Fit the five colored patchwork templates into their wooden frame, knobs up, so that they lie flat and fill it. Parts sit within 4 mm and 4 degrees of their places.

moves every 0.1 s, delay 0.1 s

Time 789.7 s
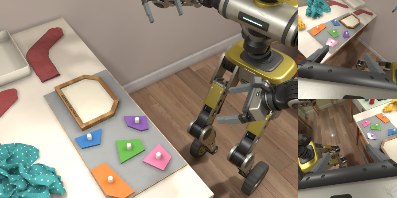C547 R516684523531565431409499458110e514706600 L555691421429560538542493591110e651701407

hold
B505500500
B518500500
B534500500
B545500500
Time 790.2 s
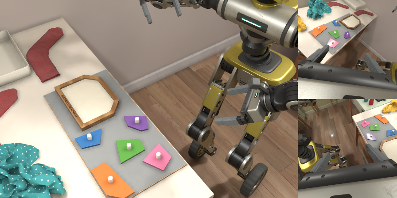C547 R513683520531565431409499458110e512706598 L552691417429560537542493591110e649701405

B547500500
B541500500
B527500499
hold
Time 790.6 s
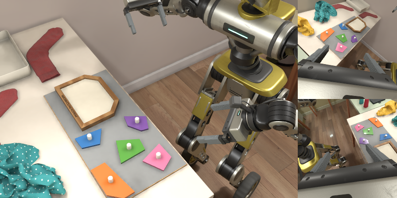C547 R499684505531565431409499458110e499706584 L538691403429560538542493590110e636701390

hold
hold
hold
hold
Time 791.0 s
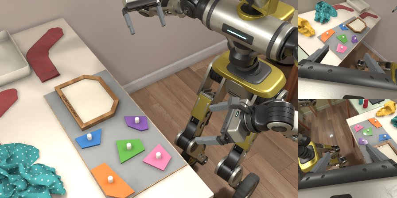C547 R499684505531565431409499458110e497706582 L538691403429560538542493590110e634701389

hold
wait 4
R499501498500501499500
R497502496501502498500e498502497
R496503494501503497500e497503495
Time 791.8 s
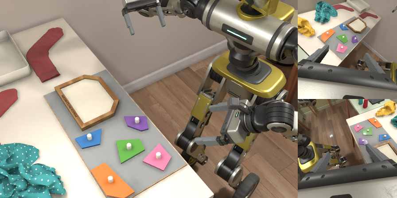C547 R499684504531565431409499459110e497706582 L538691402429560538542493590110e634701389

R495504492501504496500e497504495
R494505490501504496500e496504493
R493506488502505495500e495504492
R492507487502506494500e495505491
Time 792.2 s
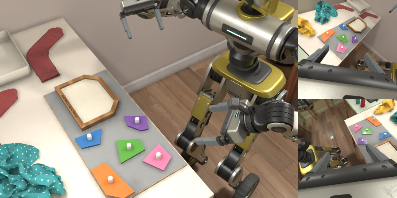C547 R497686501531564430407505463110e496708580 L538691402429560538542493590110e634701389

R492508485503506494500e493506489
R492509482503507493500e492505487
R492510480503508493500e493505486
R492512478504508493500e492505485
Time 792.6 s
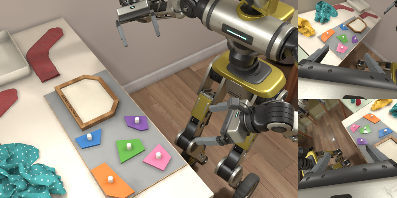C547 R493689494531564430405516473110e493710575 L538691402429560538542493590110e634702389

R493513476505508493500e490504483
R494513475505508494500e490503482
R494513474505508494500e490502481
R496514472506508495500e490501480
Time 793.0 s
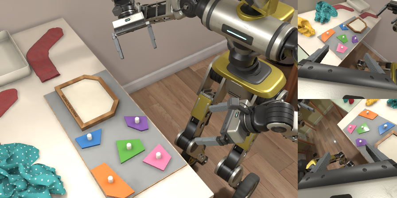C547 R490695483529566431405528486110e488712568 L538691402429560538542493590110e634702389

R497515471507509496500e489500479
R498515471507509496500e489499479
R499515471506509497500
R499515471506508499500
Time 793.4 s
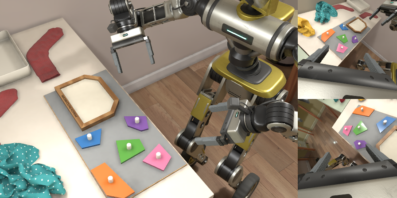C547 R488701471526571435407536502110e483712558 L538691402429560538542493590110e634701389

R500515472507508500500e488492479
R501515473507509501500e488490481
R500515475506509503500e490491481
R500515476505509504500e491491481
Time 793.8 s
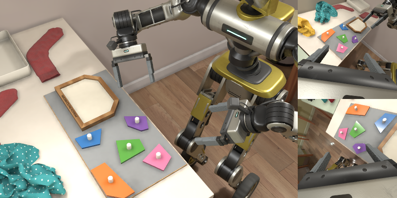C547 R488708458518578440408535518110e478709549 L538691402429560538542493590110e634701389

R500514478505508505500e491489482
R499513480504508505500e492488483
R498512482503508506500e493488484
R497512484503507507500e493487485
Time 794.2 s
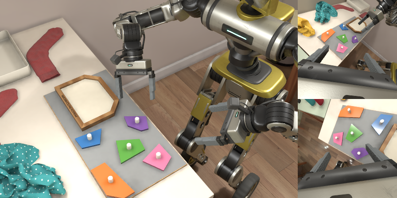C547 R488715448505583445409526532110e474704540 L538691402429560538542493590110e634701389

R496511486503507507500e494486485
R496509487502507507500e495488486
R495508489501506507500e495487489
R494507491501505507500e495487492
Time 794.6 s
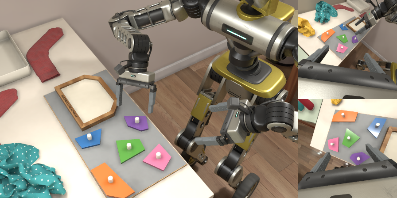C547 R486720441489585449411515543110e472698534 L538691402429560538542493590110e634701389

R494506492500504506500e497489492
R494505493500504506500e497490493
R494504495500504506500e498492493
R495503496500503505500e498492495
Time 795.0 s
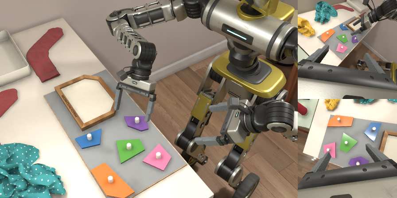C547 R484722437477584451413506550110e470693530 L538691402429560538542493590110e634701389

R496502497500502504500e498493497
R496501498e499495498
R498501499500501501500e499497500
hold
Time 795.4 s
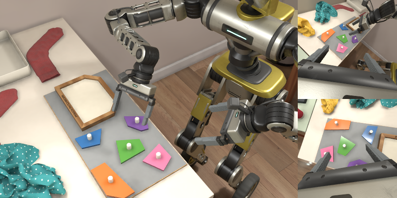C547 R482723436471582451415501552110e469690528 L538691402429560538542493590110e634701389

hold
R500500500
hold
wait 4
R505502496500498501460
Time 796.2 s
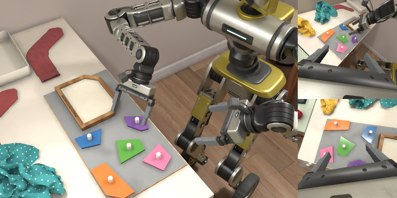C547 R481724436470582452415500553110e469690528 L538691402429560538542493590110e634701389

R511505492500495501460
R518508488500492500460
R523511484499490500460
R529516480499487500500
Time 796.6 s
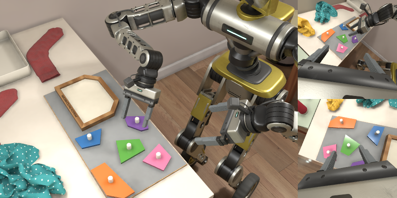C547 R487726432474582449411500545070e470691525 L538691402429560538542493590110e634701389

R533520477500486500500
R533522478500486501500
R530521480499487501500
R523518485499490500500
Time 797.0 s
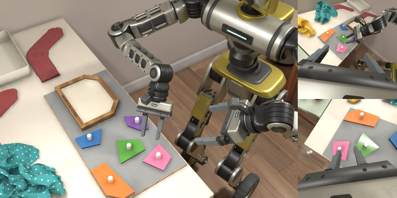C547 R501735422484581444403499525040e473697516 L538691402429560538542493590110e634701389

R515513490499493500500
R509508494500496500500
R504504497
Re499497499
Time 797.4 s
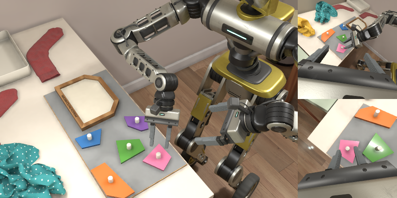C547 R507740418489581443401499517040e476700511 L538691402429560538542493590110e634701389

hold
R500500501
hold
R500500500
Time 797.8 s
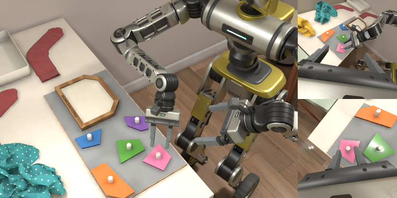C547 R508740418490581443401499517040e476700511 L538691402429560538542493590110e634701389

hold
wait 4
R499507497500499499500
R498514494
R498517492
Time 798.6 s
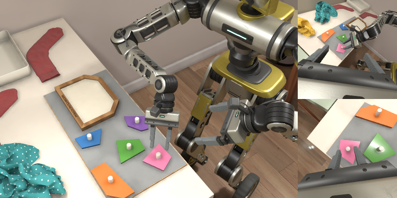C547 R507743417491581443401500516040e476700511 L538691402429560538542493590110e634701389

R498516492499500500500
R498512494
R499508496
R500504497
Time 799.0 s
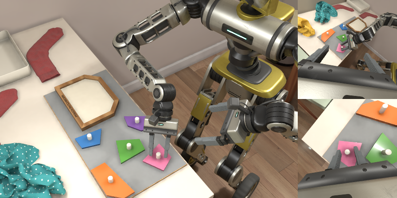C547 R507749414491581442401500516040e478703510 L538691402429560538542493590110e634701389

hold
hold
R500499500500500500460
hold
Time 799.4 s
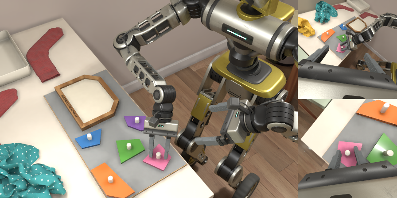C547 R507749413491581442401500516040e478704509 L538691402429560538542493590110e634701389

hold
hold
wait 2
R499493501
R498484502500501500500
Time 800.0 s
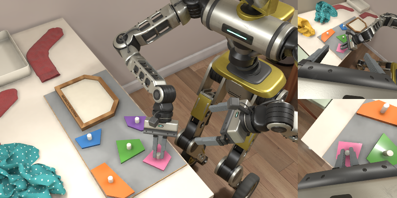C547 R507749413491581442401500516014e478704509 L538691402429560538542493590110e634701389

R493475506500505500500
R487470512500509500500
R480476518500513500500
R474487523500517500500
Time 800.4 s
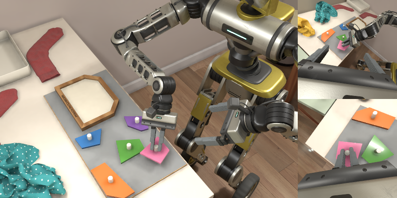C547 R503739416487581443403500523014e476700511 L538691402429560538542493590110e634701389

R472495525500519500500e493495518
R472499526500519500500
R471500526501519500500
R471500525501519500500
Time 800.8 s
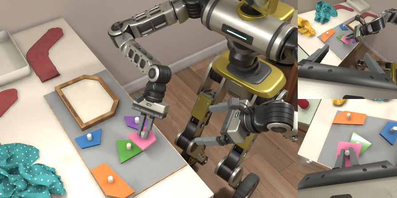C547 R492736427472581448413500548014e473698519 L538691402429560538542493590110e634702389

R472500525500519500500
R473500526500519500500
R472500527500519500500
R472501526500519500500
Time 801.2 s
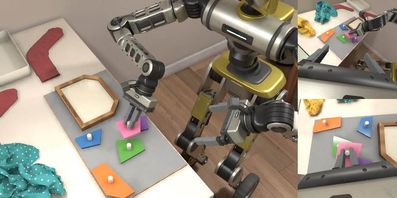C547 R479735439458581459430501572014e472698526 L538691402429560538542493590110e634701389

R472500526500519500500
R472500526500519500500
R472500526501519500500e498494512
R472500526501519500500
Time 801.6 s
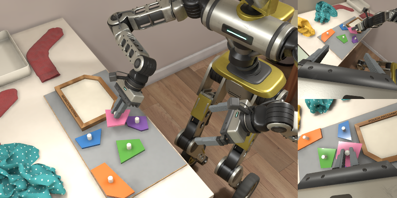C547 R467736450448581472454501589014e471697534 L538691402429560538542493590110e634701389

R472500526500519500500
R473500527500519500500
R473500527500519500500
R473500526500519500500
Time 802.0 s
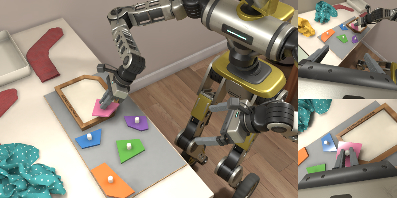C547 R454736462443581489482501598014e471695539 L538691402429560538542493590110e634702389

R473500526500519500500
R473500526500519501500
R472500527501519501500
R473500526500519500500
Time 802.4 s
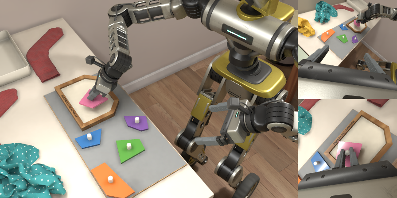C547 R442736474442581506512501599014e471694543 L538691402429560538542493590110e634702389

R474500526500519500500
R474500526500519500500
R474500525500518500500
R476501524500517500500
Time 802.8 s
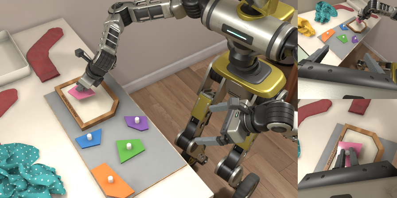C547 R430736486447581523540501591014e471693544 L538691402429560538542493590110e634702389

R481503519500514500500
R486503513500510501500
R492503508500505501500
R496503504500502500500
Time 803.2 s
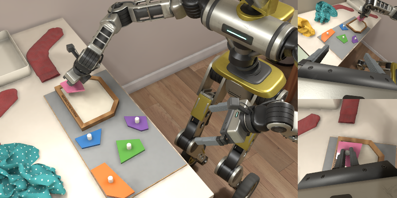C547 R421737495453581534559501581014e471693544 L538691402429560538542493590110e634702389

hold
hold
hold
hold
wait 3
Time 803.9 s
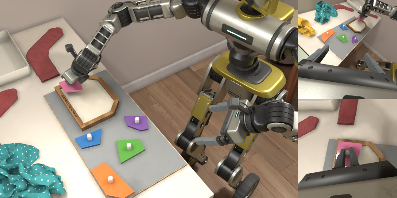C547 R420738496453581535561501580014e471693544 L538691402429560538542493590110e634702389

R500504500
R500508501501501500500
R501511501
R501511500
R500510499
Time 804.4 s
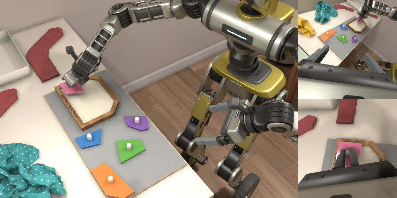C547 R420741496454581536561500579014e471694544 L538691402429560538542493590110e634702389

R499508499
R499507500
R499505501
R499504501
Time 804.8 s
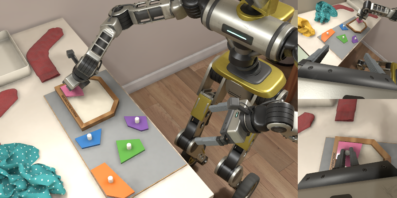C547 R420745496454581536561500579014e472696543 L538691402429560538542493590110e634702389

R499503500
hold
hold
R500500500500500500526
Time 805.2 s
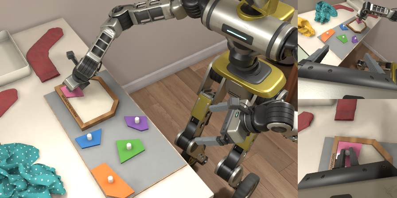C547 R420746496454581536561500579014e472696543 L538691402429560538542493590110e634701389

hold
hold
hold
hold
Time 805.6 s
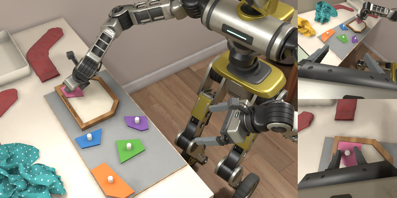C547 R420746496454581536561500579040e472696543 L538691402429560538542493590110e634702389

hold
R500493500e498494500
R501486497500499500500
R505481490500497500500
R509481480500495500500
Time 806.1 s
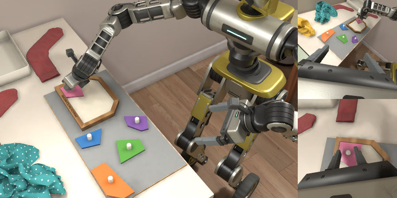C547 R420742495453581536560500580040e471694543 L538691402429560538542493590110e634701389

R515488468500491500500
R520496458500488500500e497496477
R522500453500487500500e498497473
R522500452500487500500e499497470
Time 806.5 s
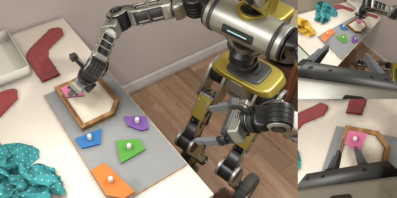C547 R427738479448581528548500588040e470693536 L538691402429560538542493590110e634701389

R522501453500487500500e500495469
R522500453500487501500
R523500452500487500500
R522501453500487500500
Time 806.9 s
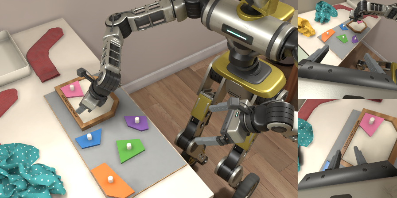C547 R437738458443580518529500596040e470692523 L538691402429560538542493590110e634701389

R521501455500488500500
R519502460500489500500
R515506469499491500500
R510509479499494500500
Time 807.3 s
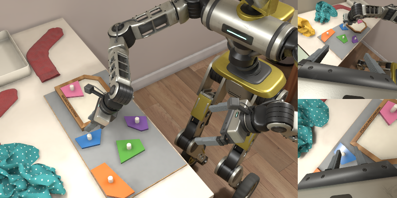C547 R446739439441580507512500599040e474693508 L538691402429560538542493590110e634701389

R505509489500497500500
R502506497
hold
hold
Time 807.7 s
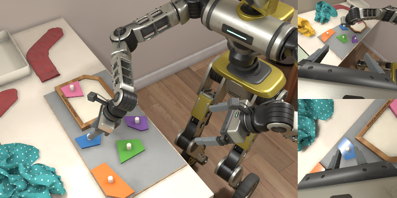C547 R448742435441580505508500600040e476694504 L538691402429560538542493590110e634701389

hold
hold
R497505500
R494510500
R492513500
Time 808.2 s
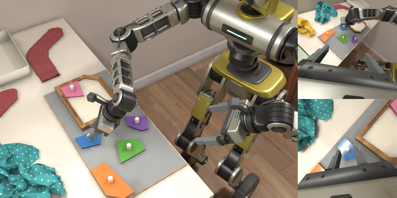C547 R447743435441580505508500600040e476695504 L538691402429560538542493590110e634701389

R492513500
R493511501
R495508501
hold
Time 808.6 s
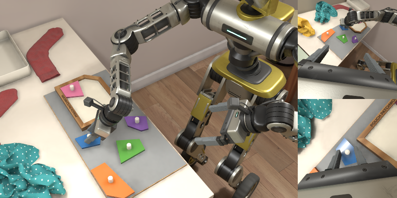C547 R444749435441580505508500600040e477696504 L538691402429560538542493590110e634701389

hold
R500500499500499500460
hold
hold
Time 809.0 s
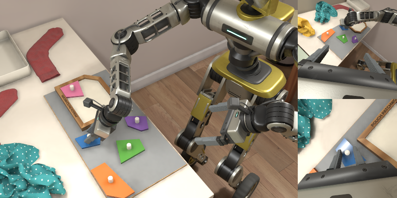C547 R444749435441580505507500600019e477697504 L538691402429560538542493590110e634701389

hold
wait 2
R500493501
R499485502500499500500
R498477504500494500500
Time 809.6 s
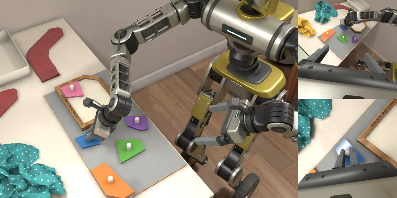C547 R444748435441580505507500600014e477696505 L538691402429560538542493590110e634702389

R497474507500490500500
R495478511500487500500
R495484513500484500500
R495491514500482500500
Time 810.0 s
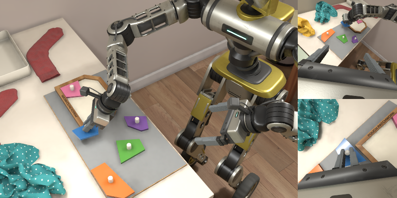C547 R442738439441580496493500600014e472692513 L538691402429560538542493590110e634702389

R494497514500482500500
R494500514500482500500
R495500514500482500500
R495500514500482499500
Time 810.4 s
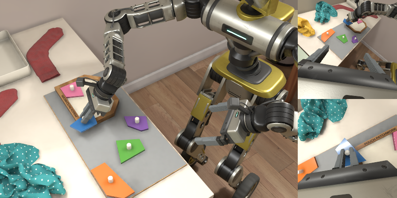C547 R440736445444580480466500594014e469690528 L538691402429560538542493590110e634702389

R495500515500482500500
R495500515500482500500
R495500514500482500500
R495500514500482500500
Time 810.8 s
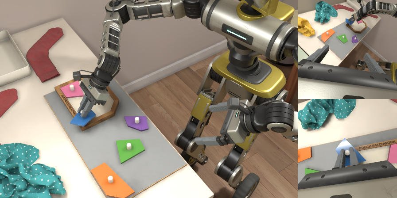C547 R438736451452580465441500581014e469687542 L538691402429560538542493590110e634702389

R495500515500482500500
R495500515500482500500
R495500514500482500500
R495500514500482500500
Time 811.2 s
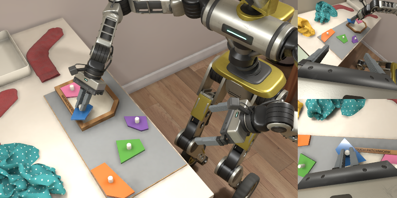C547 R436736458463580453421500562014e471685554 L538691402429560538542493590110e634702389

R494500515500482500500
R494500515500482500500
R495500515501482500500
R495500515501482500500
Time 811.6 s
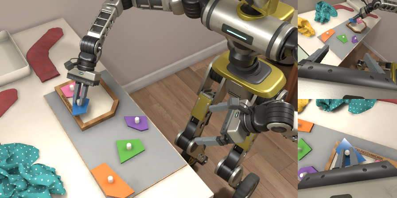C547 R433736464477580445408500538014e473682561 L538691402429560538542493590110e634702389

R496501515500482500500
R496502514500482501500
R496503513500484501500e499498499
R497503510500487500500
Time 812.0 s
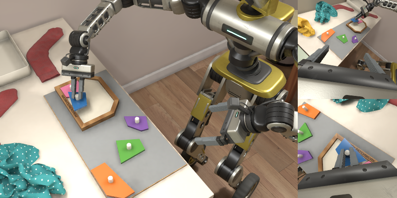C547 R431736471493581441401500512014e474682563 L538691402429560538542493590110e634701389

R498502507500491500500
R499503504500494500500
R500502502
R500501501
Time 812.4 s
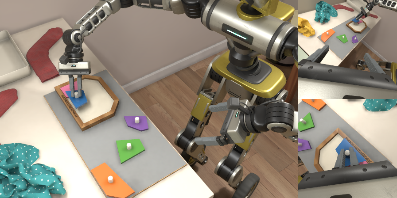C547 R430737474502580441400500497014e474682562 L538691402429560538542493590110e634701389

hold
hold
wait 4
R501504500500499500500
R501509500
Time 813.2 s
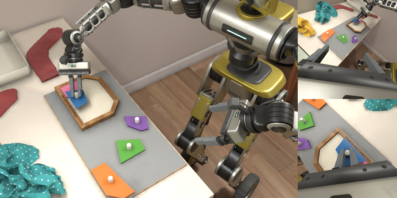C547 R430738475502580441400500497014e474682562 L538691402429560538542493590110e634701389

R500512500
R500512500
R500511500
R500509500
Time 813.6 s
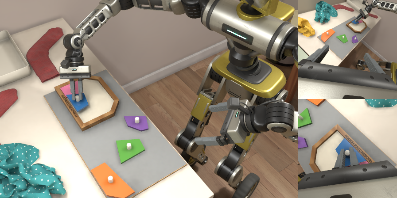C547 R430743474502580441400500496014e474684562 L538691402429560538542493590110e634701389

R500506500
R499504500
R498504501
R498503501
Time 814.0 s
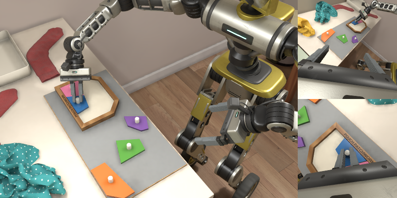C547 R430746475502580441400500496014e474685561 L538691402429560538542493590110e634701389

R499501500500500501500
hold
hold
R500501500500500500526
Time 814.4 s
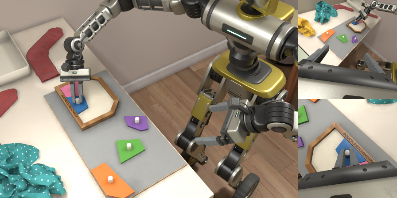C547 R430746475502580441400499496014e474685561 L538691402429560538542493590110e634701389

hold
hold
R500500500
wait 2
R500493500
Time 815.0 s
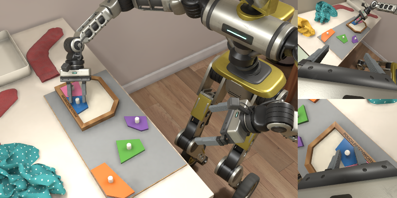C547 R430746475502580441400499496040e474685561 L538691402429560538542493590110e634701389

R502487499500499500500
R509481497500496500500
R518480494500493500500
R529487491501489500500
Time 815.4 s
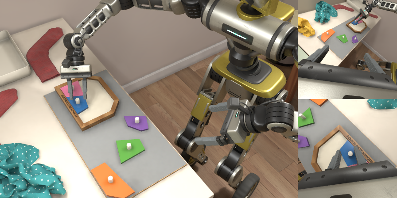C547 R432740474504580441400499492040e474683562 L538691402429560538542493590110e634701389

R539496487502485500500
R544500485501483500500
R545501485501483500500
R546501486501483500500
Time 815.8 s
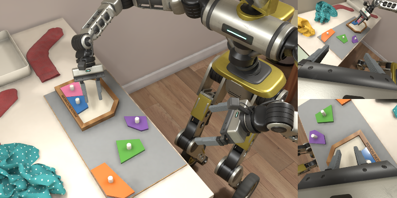C547 R450738468517582445405499470040e474683562 L538691402429560538542493590110e634701389

R546501486501483500500
R545500486501483500500e495501487
R544500486502483500500
R541501487501484500500
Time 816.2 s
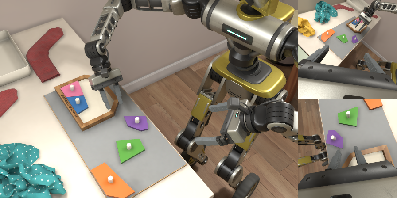C547 R470738462530583453416499446040e472684558 L538691402429560538542493590110e634702389

R537504489501486500500
R528507491501489500500
R518508494500493500500
R510507497500496500500
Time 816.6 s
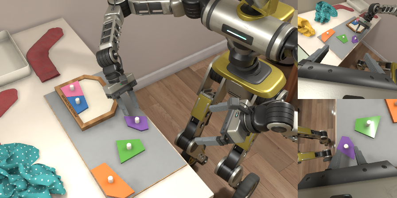C547 R484740457538584460428500431040e471686551 L538691402429560538542493590110e634702388

R504504499
R500502500
hold
hold
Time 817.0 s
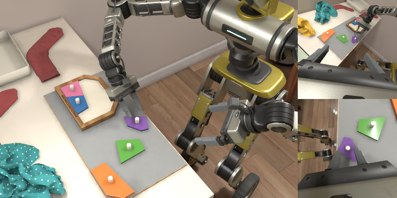C547 R486742457539584461430500429040e470687549 L538691402429560538542493590110e634702389

hold
R502505497
R504510495
R506513494
R506514494
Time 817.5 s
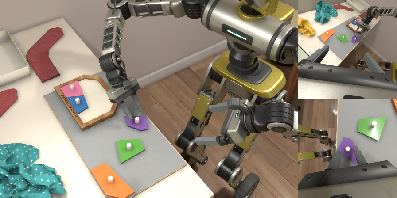C547 R487744455539583461429500429040e470688548 L538691402429560538542493590110e634702389

R505511495
R503507496
R502504498
hold
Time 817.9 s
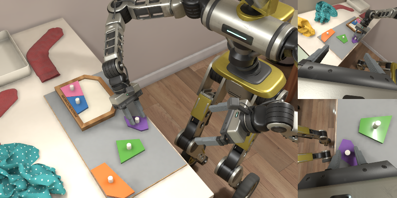C547 R489749453539584461430500429040e470691546 L538691402429560538542493590110e634702388

hold
R500499500499501500460
hold
R499500500500500500500
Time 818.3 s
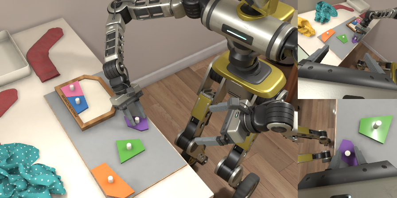C547 R489749453539583461429500429038e471691546 L538691402429560538542493590110e634702388

hold
hold
R500500500
hold
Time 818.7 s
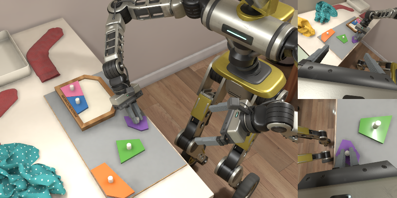C547 R489749453539583461429500430014e471691546 L538691402429560538542493590110e634702388

hold
R500493501500501500500
R499485501500502500500
R496477503500506500500
R493474506500510500500
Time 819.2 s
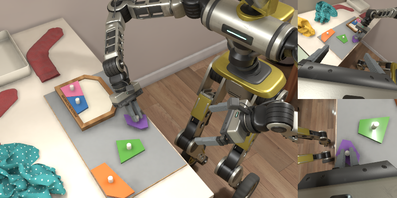C547 R489746453538583460428500431014e470690547 L538691402429560538542493590110e634702389

R490477508500514500500
R489484509500517500500
R488492510500519500500
R488497510500519500500
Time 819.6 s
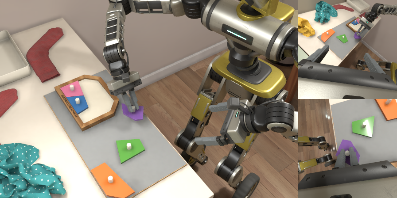C547 R485736457529583453415500447014e471685554 L538691402429560538542493590110e634702389

R488500510500518500500
R487500511500518500500
R487500511500519500500
R488500511500519500500
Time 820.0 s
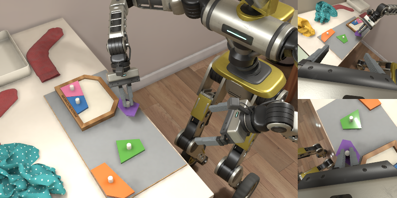C547 R479736461514583447404500473014e474682562 L538691402429560538542493590110e634702389

R488500511500518500500
R488500511500518500500
R488500510500519500500
R487500510500519500500
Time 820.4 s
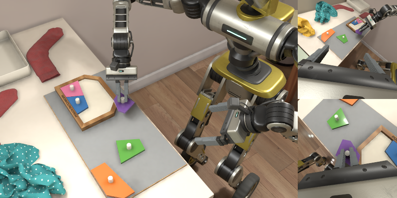C547 R474736466499583445400499502014e477680568 L538691402429560538542493590110e634702389

R488500511500519500500
R488500512500519500500
R488500511500519500500
R487500511500518499500
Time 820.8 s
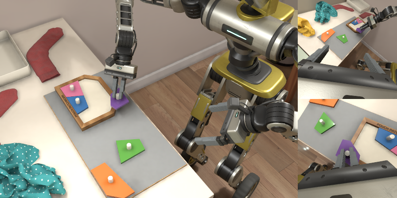C547 R468736471483583447405499530014e478679571 L538691402429560538542493590110e634702389

R487500511500518499500
R488500512500519500500
R488500512500519500500
R488500511500519500500
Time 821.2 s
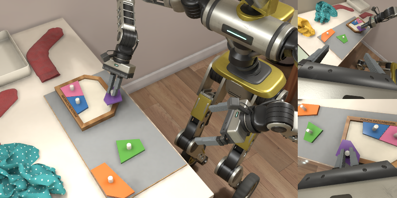C547 R463736476469583454417500556014e479679573 L538691402429560538542493590110e634702389

R488500511500519500500
R489500511500518500500
R488500512500518500500e498499497
R488500512500519500500e497499495
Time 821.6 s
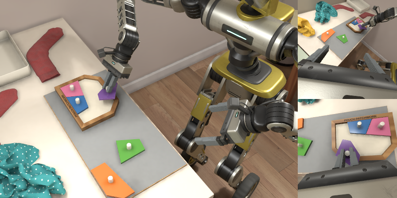C547 R458736481457583465437500577014e479679572 L538691402429560538542493590110e634702388

R488499512500519500500e497501494
R489500512500519500500e497503495
R488500512500518500500e497502494
R488500512500518500500
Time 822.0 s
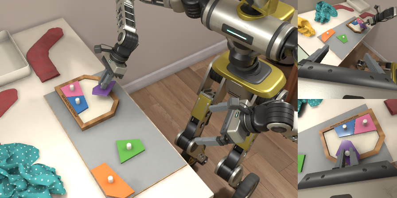C547 R452736487449583478462500592014e478680570 L538691402429560538542493590110e634701389

R489500511500519500500
R489500511500519500500
R489500512501518500500
R489500512500518500500
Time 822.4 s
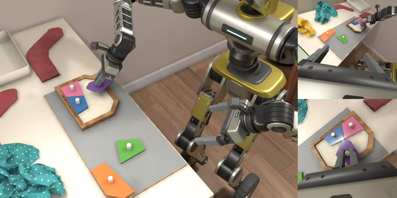C547 R447736492445583494490501599014e476681567 L538691402429560538542493590110e634701389

R489500512500519501500
R489500512500519500500
R489500512500518500500
R489500512500518500500
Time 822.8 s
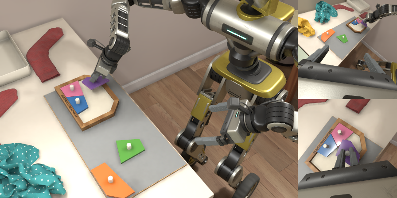C547 R442736497445583510518501598014e475682564 L538691402429560538542493590110e634701389

R490501511500518500500
R491502511500517500500
R493503509500513500500
R495503506500509500500
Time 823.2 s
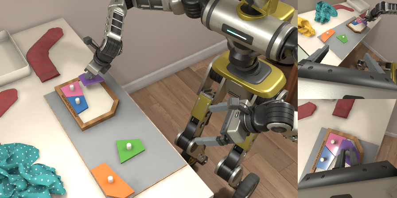C547 R438736502450583524544501590014e473684561 L538691402429560538542493590110e634701389

R497503504501505500500
R498502502500503500500
R499501500
hold
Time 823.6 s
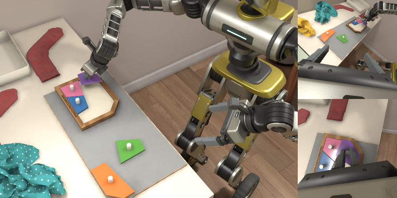C547 R436738504453583529553500585014e473684559 L538691402429560538542493590110e634701389

hold
R500500500
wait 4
R500504500
R500509500501500500500
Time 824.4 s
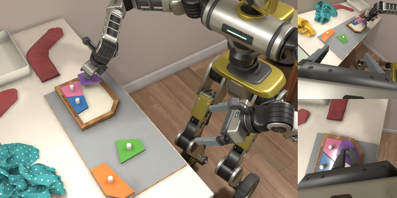C547 R436738504453583529553501585014e473684559 L538691402429560538542493590110e634701389

R500511500
R500511500
R500511500
R500509500
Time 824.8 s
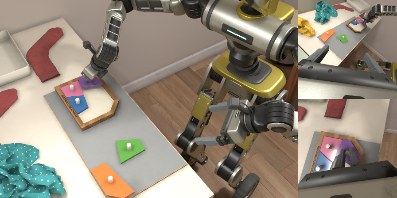C547 R436743504453583530553500585014e473686558 L538691402429560538542493590110e634701389

R500506501
R500505501
R499504502
R499503502
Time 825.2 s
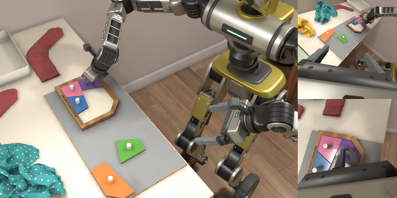C547 R436746505453583530553500585014e473687558 L538691402429560538542493590110e634701389

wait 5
R500500501
hold
hold
R500500501500500500526
hold
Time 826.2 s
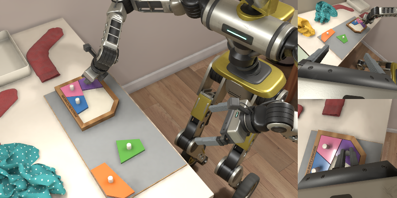C547 R436746505453583529553500585014e473687559 L538691402429560538542493590110e634701389

hold
hold
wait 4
R500500499
hold
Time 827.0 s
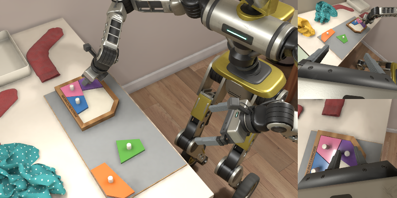C547 R436746505453583529553500585040e473687559 L538691402429560538542493590110e634701389

hold
hold
R501493499e499495500
R502486497500499500500e498492498
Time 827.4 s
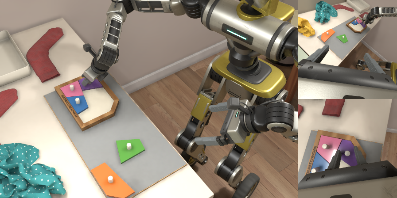C547 R436746505453583529553500585040e473687559 L538691402429560538542493590110e634701389

R506481490500496500500e498495497
R511481481500492500500
R518489469500488500500
R524496460501484500500
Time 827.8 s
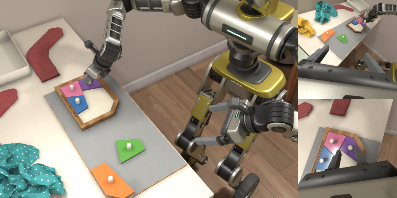C547 R439738499450583525545500589040e472685557 L538691402429560538542493590110e634701389

R527500455501482500500
R527500455500482500500
R527501455500482500500
R527501455500482501500e497505468
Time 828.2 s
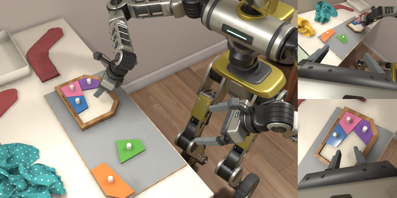C547 R451738479445583511520500598040e470688546 L538691402429560538542493590110e634701389

R528500455500482501500
R528499454499482500500
R528500455499482500500
R527500455500482500500
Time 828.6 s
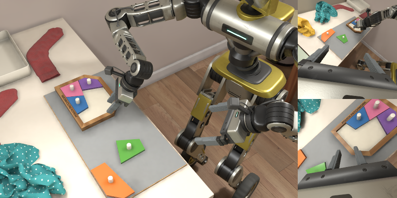C547 R464738459444583496492500600040e469691531 L538691402429560538542493590110e634701389

R528500455500482500500
R528501455500482500500
R527501457499483500500e508499468
R525502461499484500500
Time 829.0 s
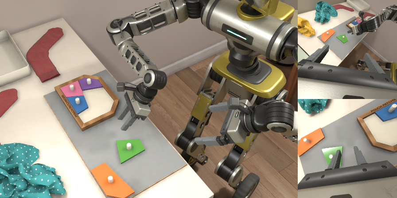C547 R476738439447582481465499594040e472693515 L538691402429560538542493590110e634701389

R520506470499487500500
R513509480500492500500
R507508490500496500500
R503505496
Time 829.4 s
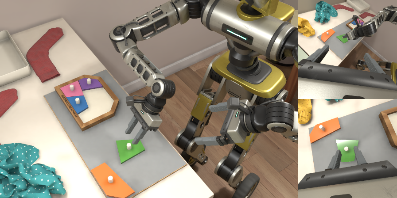C547 R484741427450582472450499587040e475694506 L538691402429560538542493590110e634701389

R500503499
hold
hold
hold
R497504499
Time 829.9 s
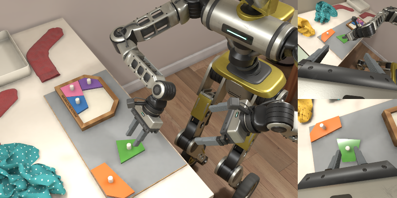C547 R484742426451582471450500586040e476694505 L538691402429560538542493590110e634701389

R495510497500499500500
R493513496
R493513496
R495511497
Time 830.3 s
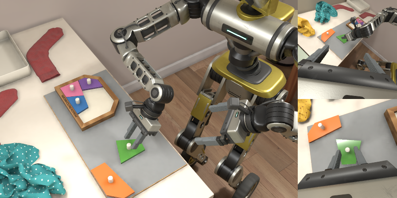C547 R482746425451582471449500586040e476696505 L538691402429560538542493590110e634701389

R496508498
R498504499
hold
hold
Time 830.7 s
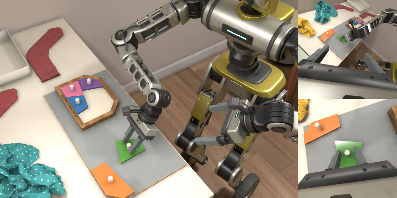C547 R480749424451582471449500586040e477697505 L538691402429560538542493590110e634701389

R500500500500500500460
hold
hold
hold
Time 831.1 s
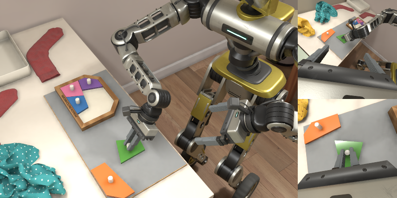C547 R480749424451582471449500586014e477697505 L538691402429560538542493590110e634701389

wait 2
R499493500
R498486502
R496478507
R493474513500499500500
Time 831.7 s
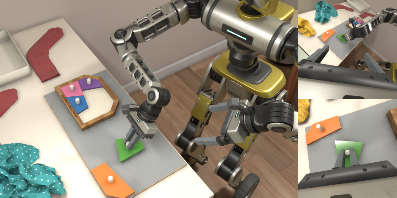C547 R480746424451582471449500586014e476696506 L538691402429560538542493590110e634701389

R486476524500498500500
R480482534500498500500
R476491539500497500500
R475497541500497500500e491489551
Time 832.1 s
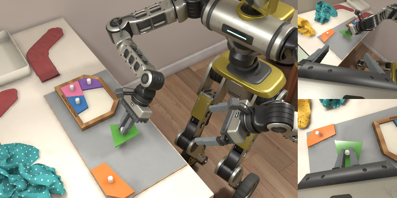C547 R474736435452582470447500585014e471691517 L538691402429560538542493590110e634701389

R475500543500497500500e495488554
R475500543500497500500
R475501543501497500500
R475500542501497500500
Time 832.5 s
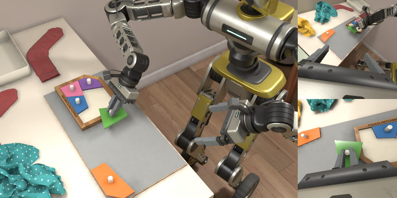C547 R463736453453582467443500582014e469686541 L538691402429560538542493590110e634702389

R474500542500497500500
R475500542500497500500
R477501540500497500500
R479502536500497500500
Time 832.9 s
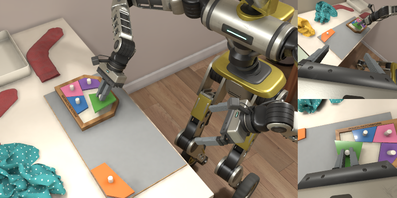C547 R451736472455582465439500579014e474681563 L538691402429560538542493590110e634702389

R483502528
R488503520500499500500
R493504511
R497503505
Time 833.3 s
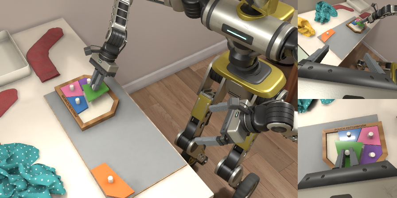C547 R444737485456582464436500577014e480677575 L538691402429560538542493590110e634701389

R499502502
hold
hold
hold
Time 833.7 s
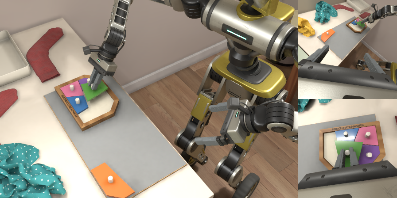C547 R443738487456582464436500577014e481676576 L538691402429560538542493590110e634701389

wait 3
R500504499
R501508499
R501511500
R500512501
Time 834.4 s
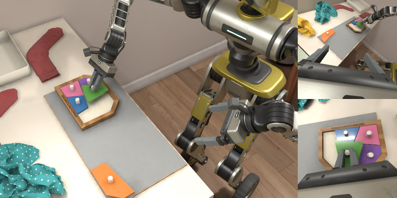C547 R443740486456582464436500577014e481677575 L538691402429560538542493590110e634701389

R500511500
R500509500
R500506500
R500504501
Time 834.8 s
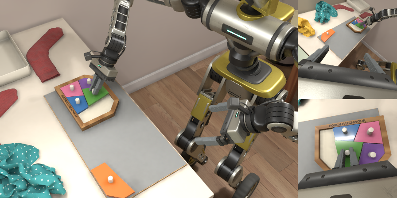C547 R443745487456582464436500577014e480678574 L538691402429560538542493590110e634701389

R499503501
R499503501
R499502501
hold
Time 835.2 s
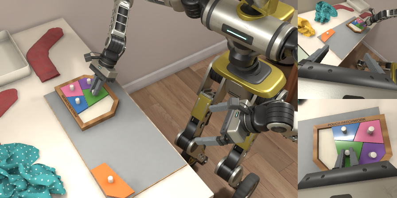C547 R443746487456582464436500577014e480678574 L538691402429560538542493590110e634701389

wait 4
R500500501
hold
hold
hold
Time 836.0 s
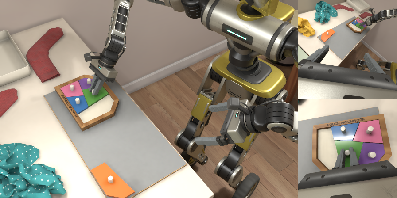C547 R443746487456582464436500577014e480678574 L538691402429560538542493590110e634701389

R500501500500500500526
hold
hold
hold
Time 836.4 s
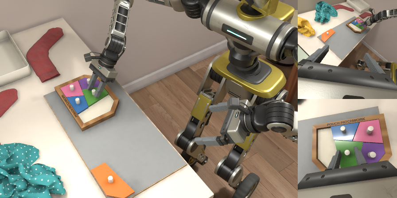C547 R443747487456582464436500577040e480678574 L538691402429560538542493590110e634701389

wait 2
R501493499
R501486497
R503481490
R506480480500501501500
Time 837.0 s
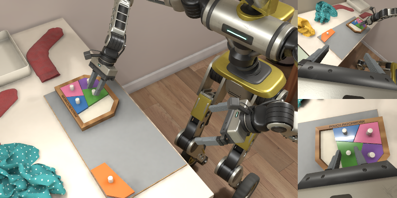C547 R443742486456582464436500577040e480678575 L538691402429560538542493590110e634701389

R510487467500502501500e484505473
R513496457500503500500e480510460
R513499453500503500500
R514501452500503500500
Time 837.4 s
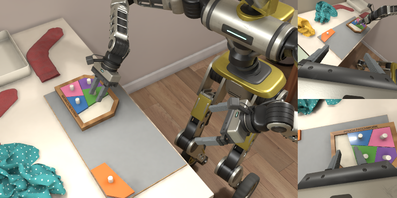C547 R448738470454582465439500579040e474680563 L538691402429560538542493590110e634702389

R514500452499503501500
R515500452499503501500
R515500452499503501500
R514500452500503500500
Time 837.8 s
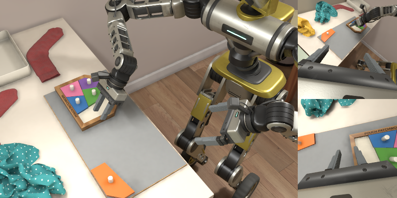C547 R454738449452581467443500582040e469687541 L538691402429560538542493590110e634702389

R514500452500503500500
R515500452499503501500e508503448
R515499452499503501500
R514499452499503501500
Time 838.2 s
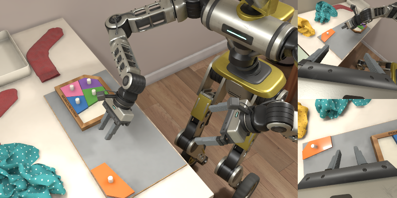C547 R461738427450581469447500585040e471690517 L538691402429560538542493590110e634701389

R515500452499503500500
R515500453500503500500
R513501456500503501500
R512503460499502501500
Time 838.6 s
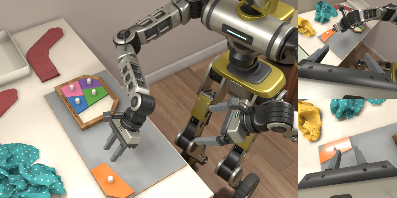C547 R467738406448581472451499587040e480691495 L538691402429560538542493590110e634701389

R509506469499501501500
R506508479499501500500
R503508489
R501505496
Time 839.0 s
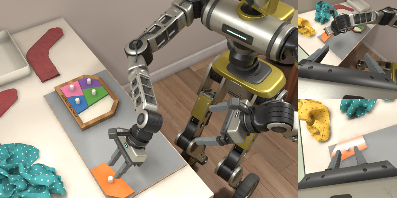C547 R471741394447580472454500589040e490691481 L538691402429560538542493590110e634701389

hold
R499501500
hold
hold
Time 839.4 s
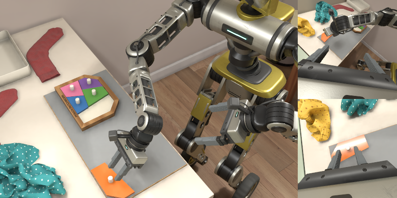C547 R471742394447580472453500589040e492691480 L538691402429560538542493590110e634701389

R497505499
R494510497
R492513496
R492513496500500501500
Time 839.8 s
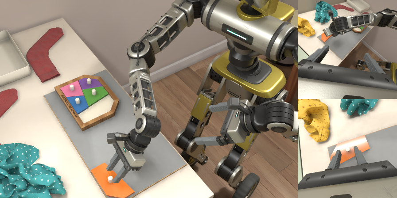C547 R469745393447580472453500589040e492692480 L538691402429560538542493590110e634701389

R494511497
R496507498
R498503499
hold
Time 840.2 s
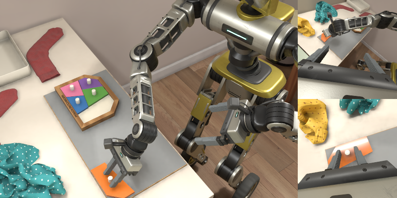C547 R466749392446580472454500589040e495694478 L538691402429560538542493590110e634701389

hold
R500500500500500500460
hold
hold
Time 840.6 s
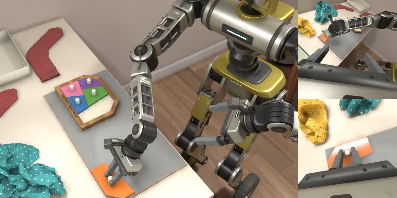C547 R466749392446580472454500589015e495694478 L538691402429560538542493590110e634701389

hold
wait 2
R500493500
R500485502500499500500
R499475507500496500500
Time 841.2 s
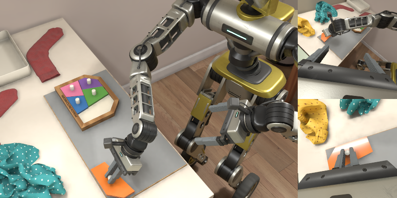C547 R466747392446580472453500588015e495694478 L538691402429560538542493590110e634701389

R497472514500492500500
R494476521500487499500
R493485527500484500500
R492493530500482500500
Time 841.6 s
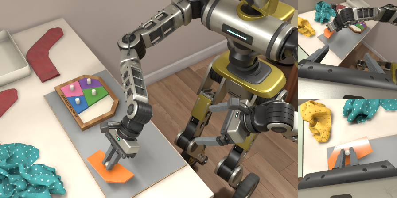C547 R465737399452580464440500580015e484690488 L538691402429560538542493590110e634701389

R493499531501481500500
R493501531501482500500
R493500531500482500500
R493500531500482500500
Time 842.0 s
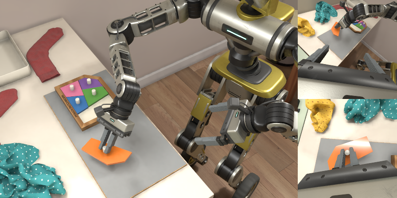C547 R462736413463580452420499560015e473689508 L538691402429560538542493590110e634701389

R493500531500482500500
R493500530500481499500
R493500530500481500500
R493500531500482500500
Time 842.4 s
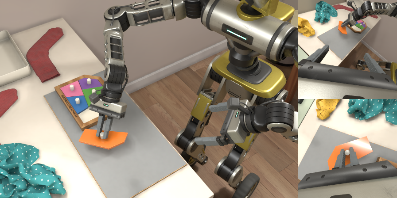C547 R458736427478580444406500535015e469688527 L538691402429560538542493590110e634701389

R493500531500482500500
R493499531500481500500
R493500531501481500500
R493500531501482500500
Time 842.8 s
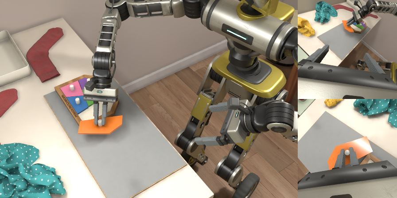C547 R455735441495580440400500508015e469685543 L538691402429560538542493590110e634701389

R494500531500481500500
R494500531500481500500
R494500531500481501500
R494501530500482501500
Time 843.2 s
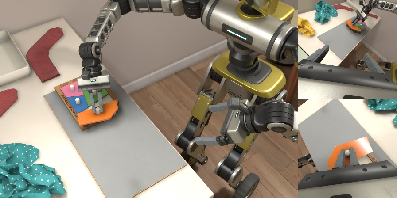C547 R453736454512580441402500480015e471684553 L538691402429560538542493590110e634701389

R494502528500484500500
R495504522500487500500
R496504516500490500500
R498504510500494500500
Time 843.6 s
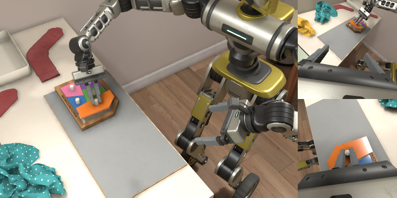C547 R450737465525580445409499459015e472684558 L538691402429560538542493590110e634701389

R499503504500497500500
R500501501
hold
hold
hold
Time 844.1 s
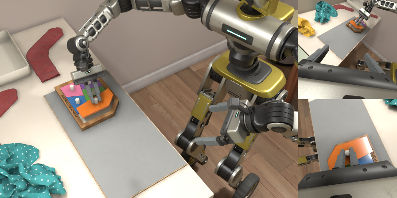C547 R450738467527580446411500455015e473684558 L538691402429560538542493590110e634701389

hold
R500500500
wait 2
R500504500
R500508500
R500511500e499499498
R500512501
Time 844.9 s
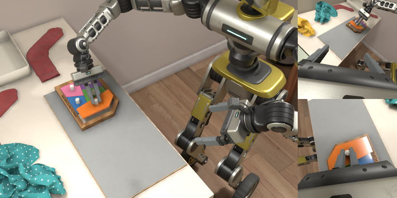C547 R450739467527580446411499455015e473685558 L538691402429560538542493590110e634701389

R500510500500500501500
R501509500
R500506500
R500505500
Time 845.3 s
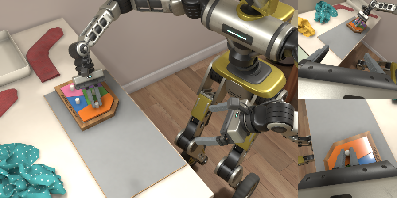C547 R450744467527580446411499455015e472685557 L538691402429560538542493590110e634702389

R500504500
R500503500
hold
hold
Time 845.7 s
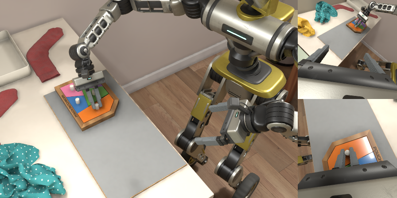C547 R450746467527580446411499455015e472686557 L538691402429560538542493590110e634702389

R500501500500500500525
hold
hold
hold
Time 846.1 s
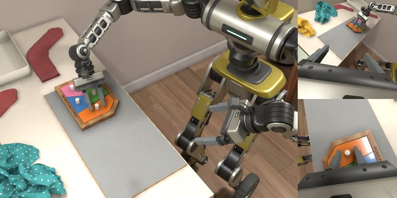C547 R450746467527580446411499455040e472686557 L538691402429560538542493590110e634702389

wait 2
R500493500
R500486501500501500500
R500477504500502500500
R499471508500504500500
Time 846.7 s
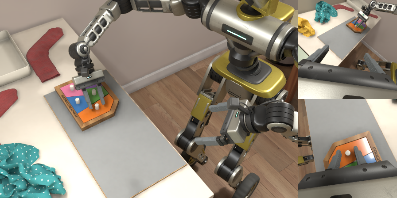C547 R450743468526580446411499455040e473685558 L538691402429560538542493590110e634702389

R499465515500507500500
R499461521500510500500
R498463528500514500500
R497468532500516500500
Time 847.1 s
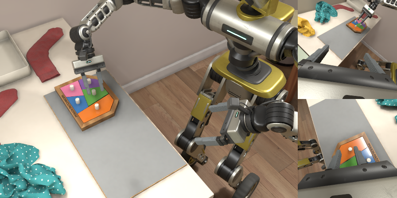C547 R450728474520580444406499465040e476679567 L538691402429560538542493590110e634702389

R498475534500516500500
R497480534500517500500
R497484535500517499500
R498488535500517499500
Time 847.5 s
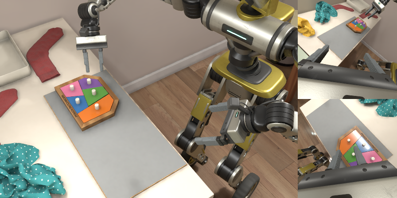C547 R448716489505580440401499490040e486672582 L538691402429560538542493590110e634702389

R498492533500516500500
R497495529500514500500
R498498523500511500500
R499500517500507500500
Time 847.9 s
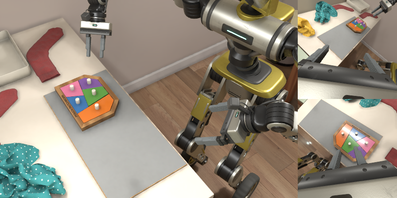C547 R447712503490580441401499515040e498667592 L538691402429560538542493590110e634702389

R499500510500504500500
R499500504500502500500
hold
R500500501
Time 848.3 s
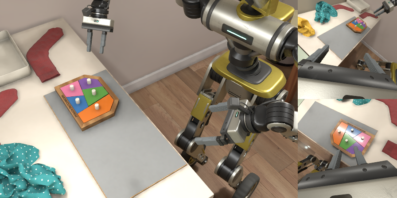C547 R447712508486580441403499522040e502665595 L538691402429560538542493590110e634702389

hold
R500500500
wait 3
R500500499
hold
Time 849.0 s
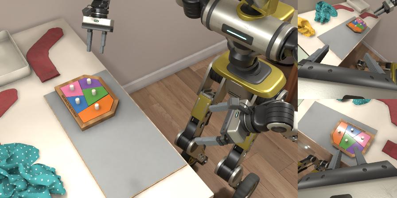C547 R447712508486580441403499522040e502665595 L538691402429560538542493590110e634702389

hold
hold
hold
hold
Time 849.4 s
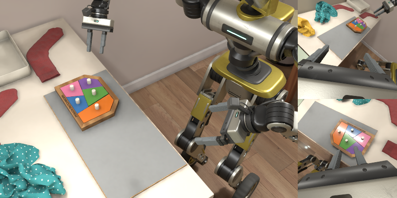C547 R447712508486580441403499522040e502665595 L538691402429560538542493590110e634702389

hold
hold
hold
hold
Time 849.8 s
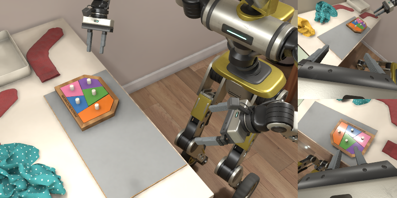C547 R447712508486580441403499522040e502665595 L538691402429560538542493590110e634702389

done
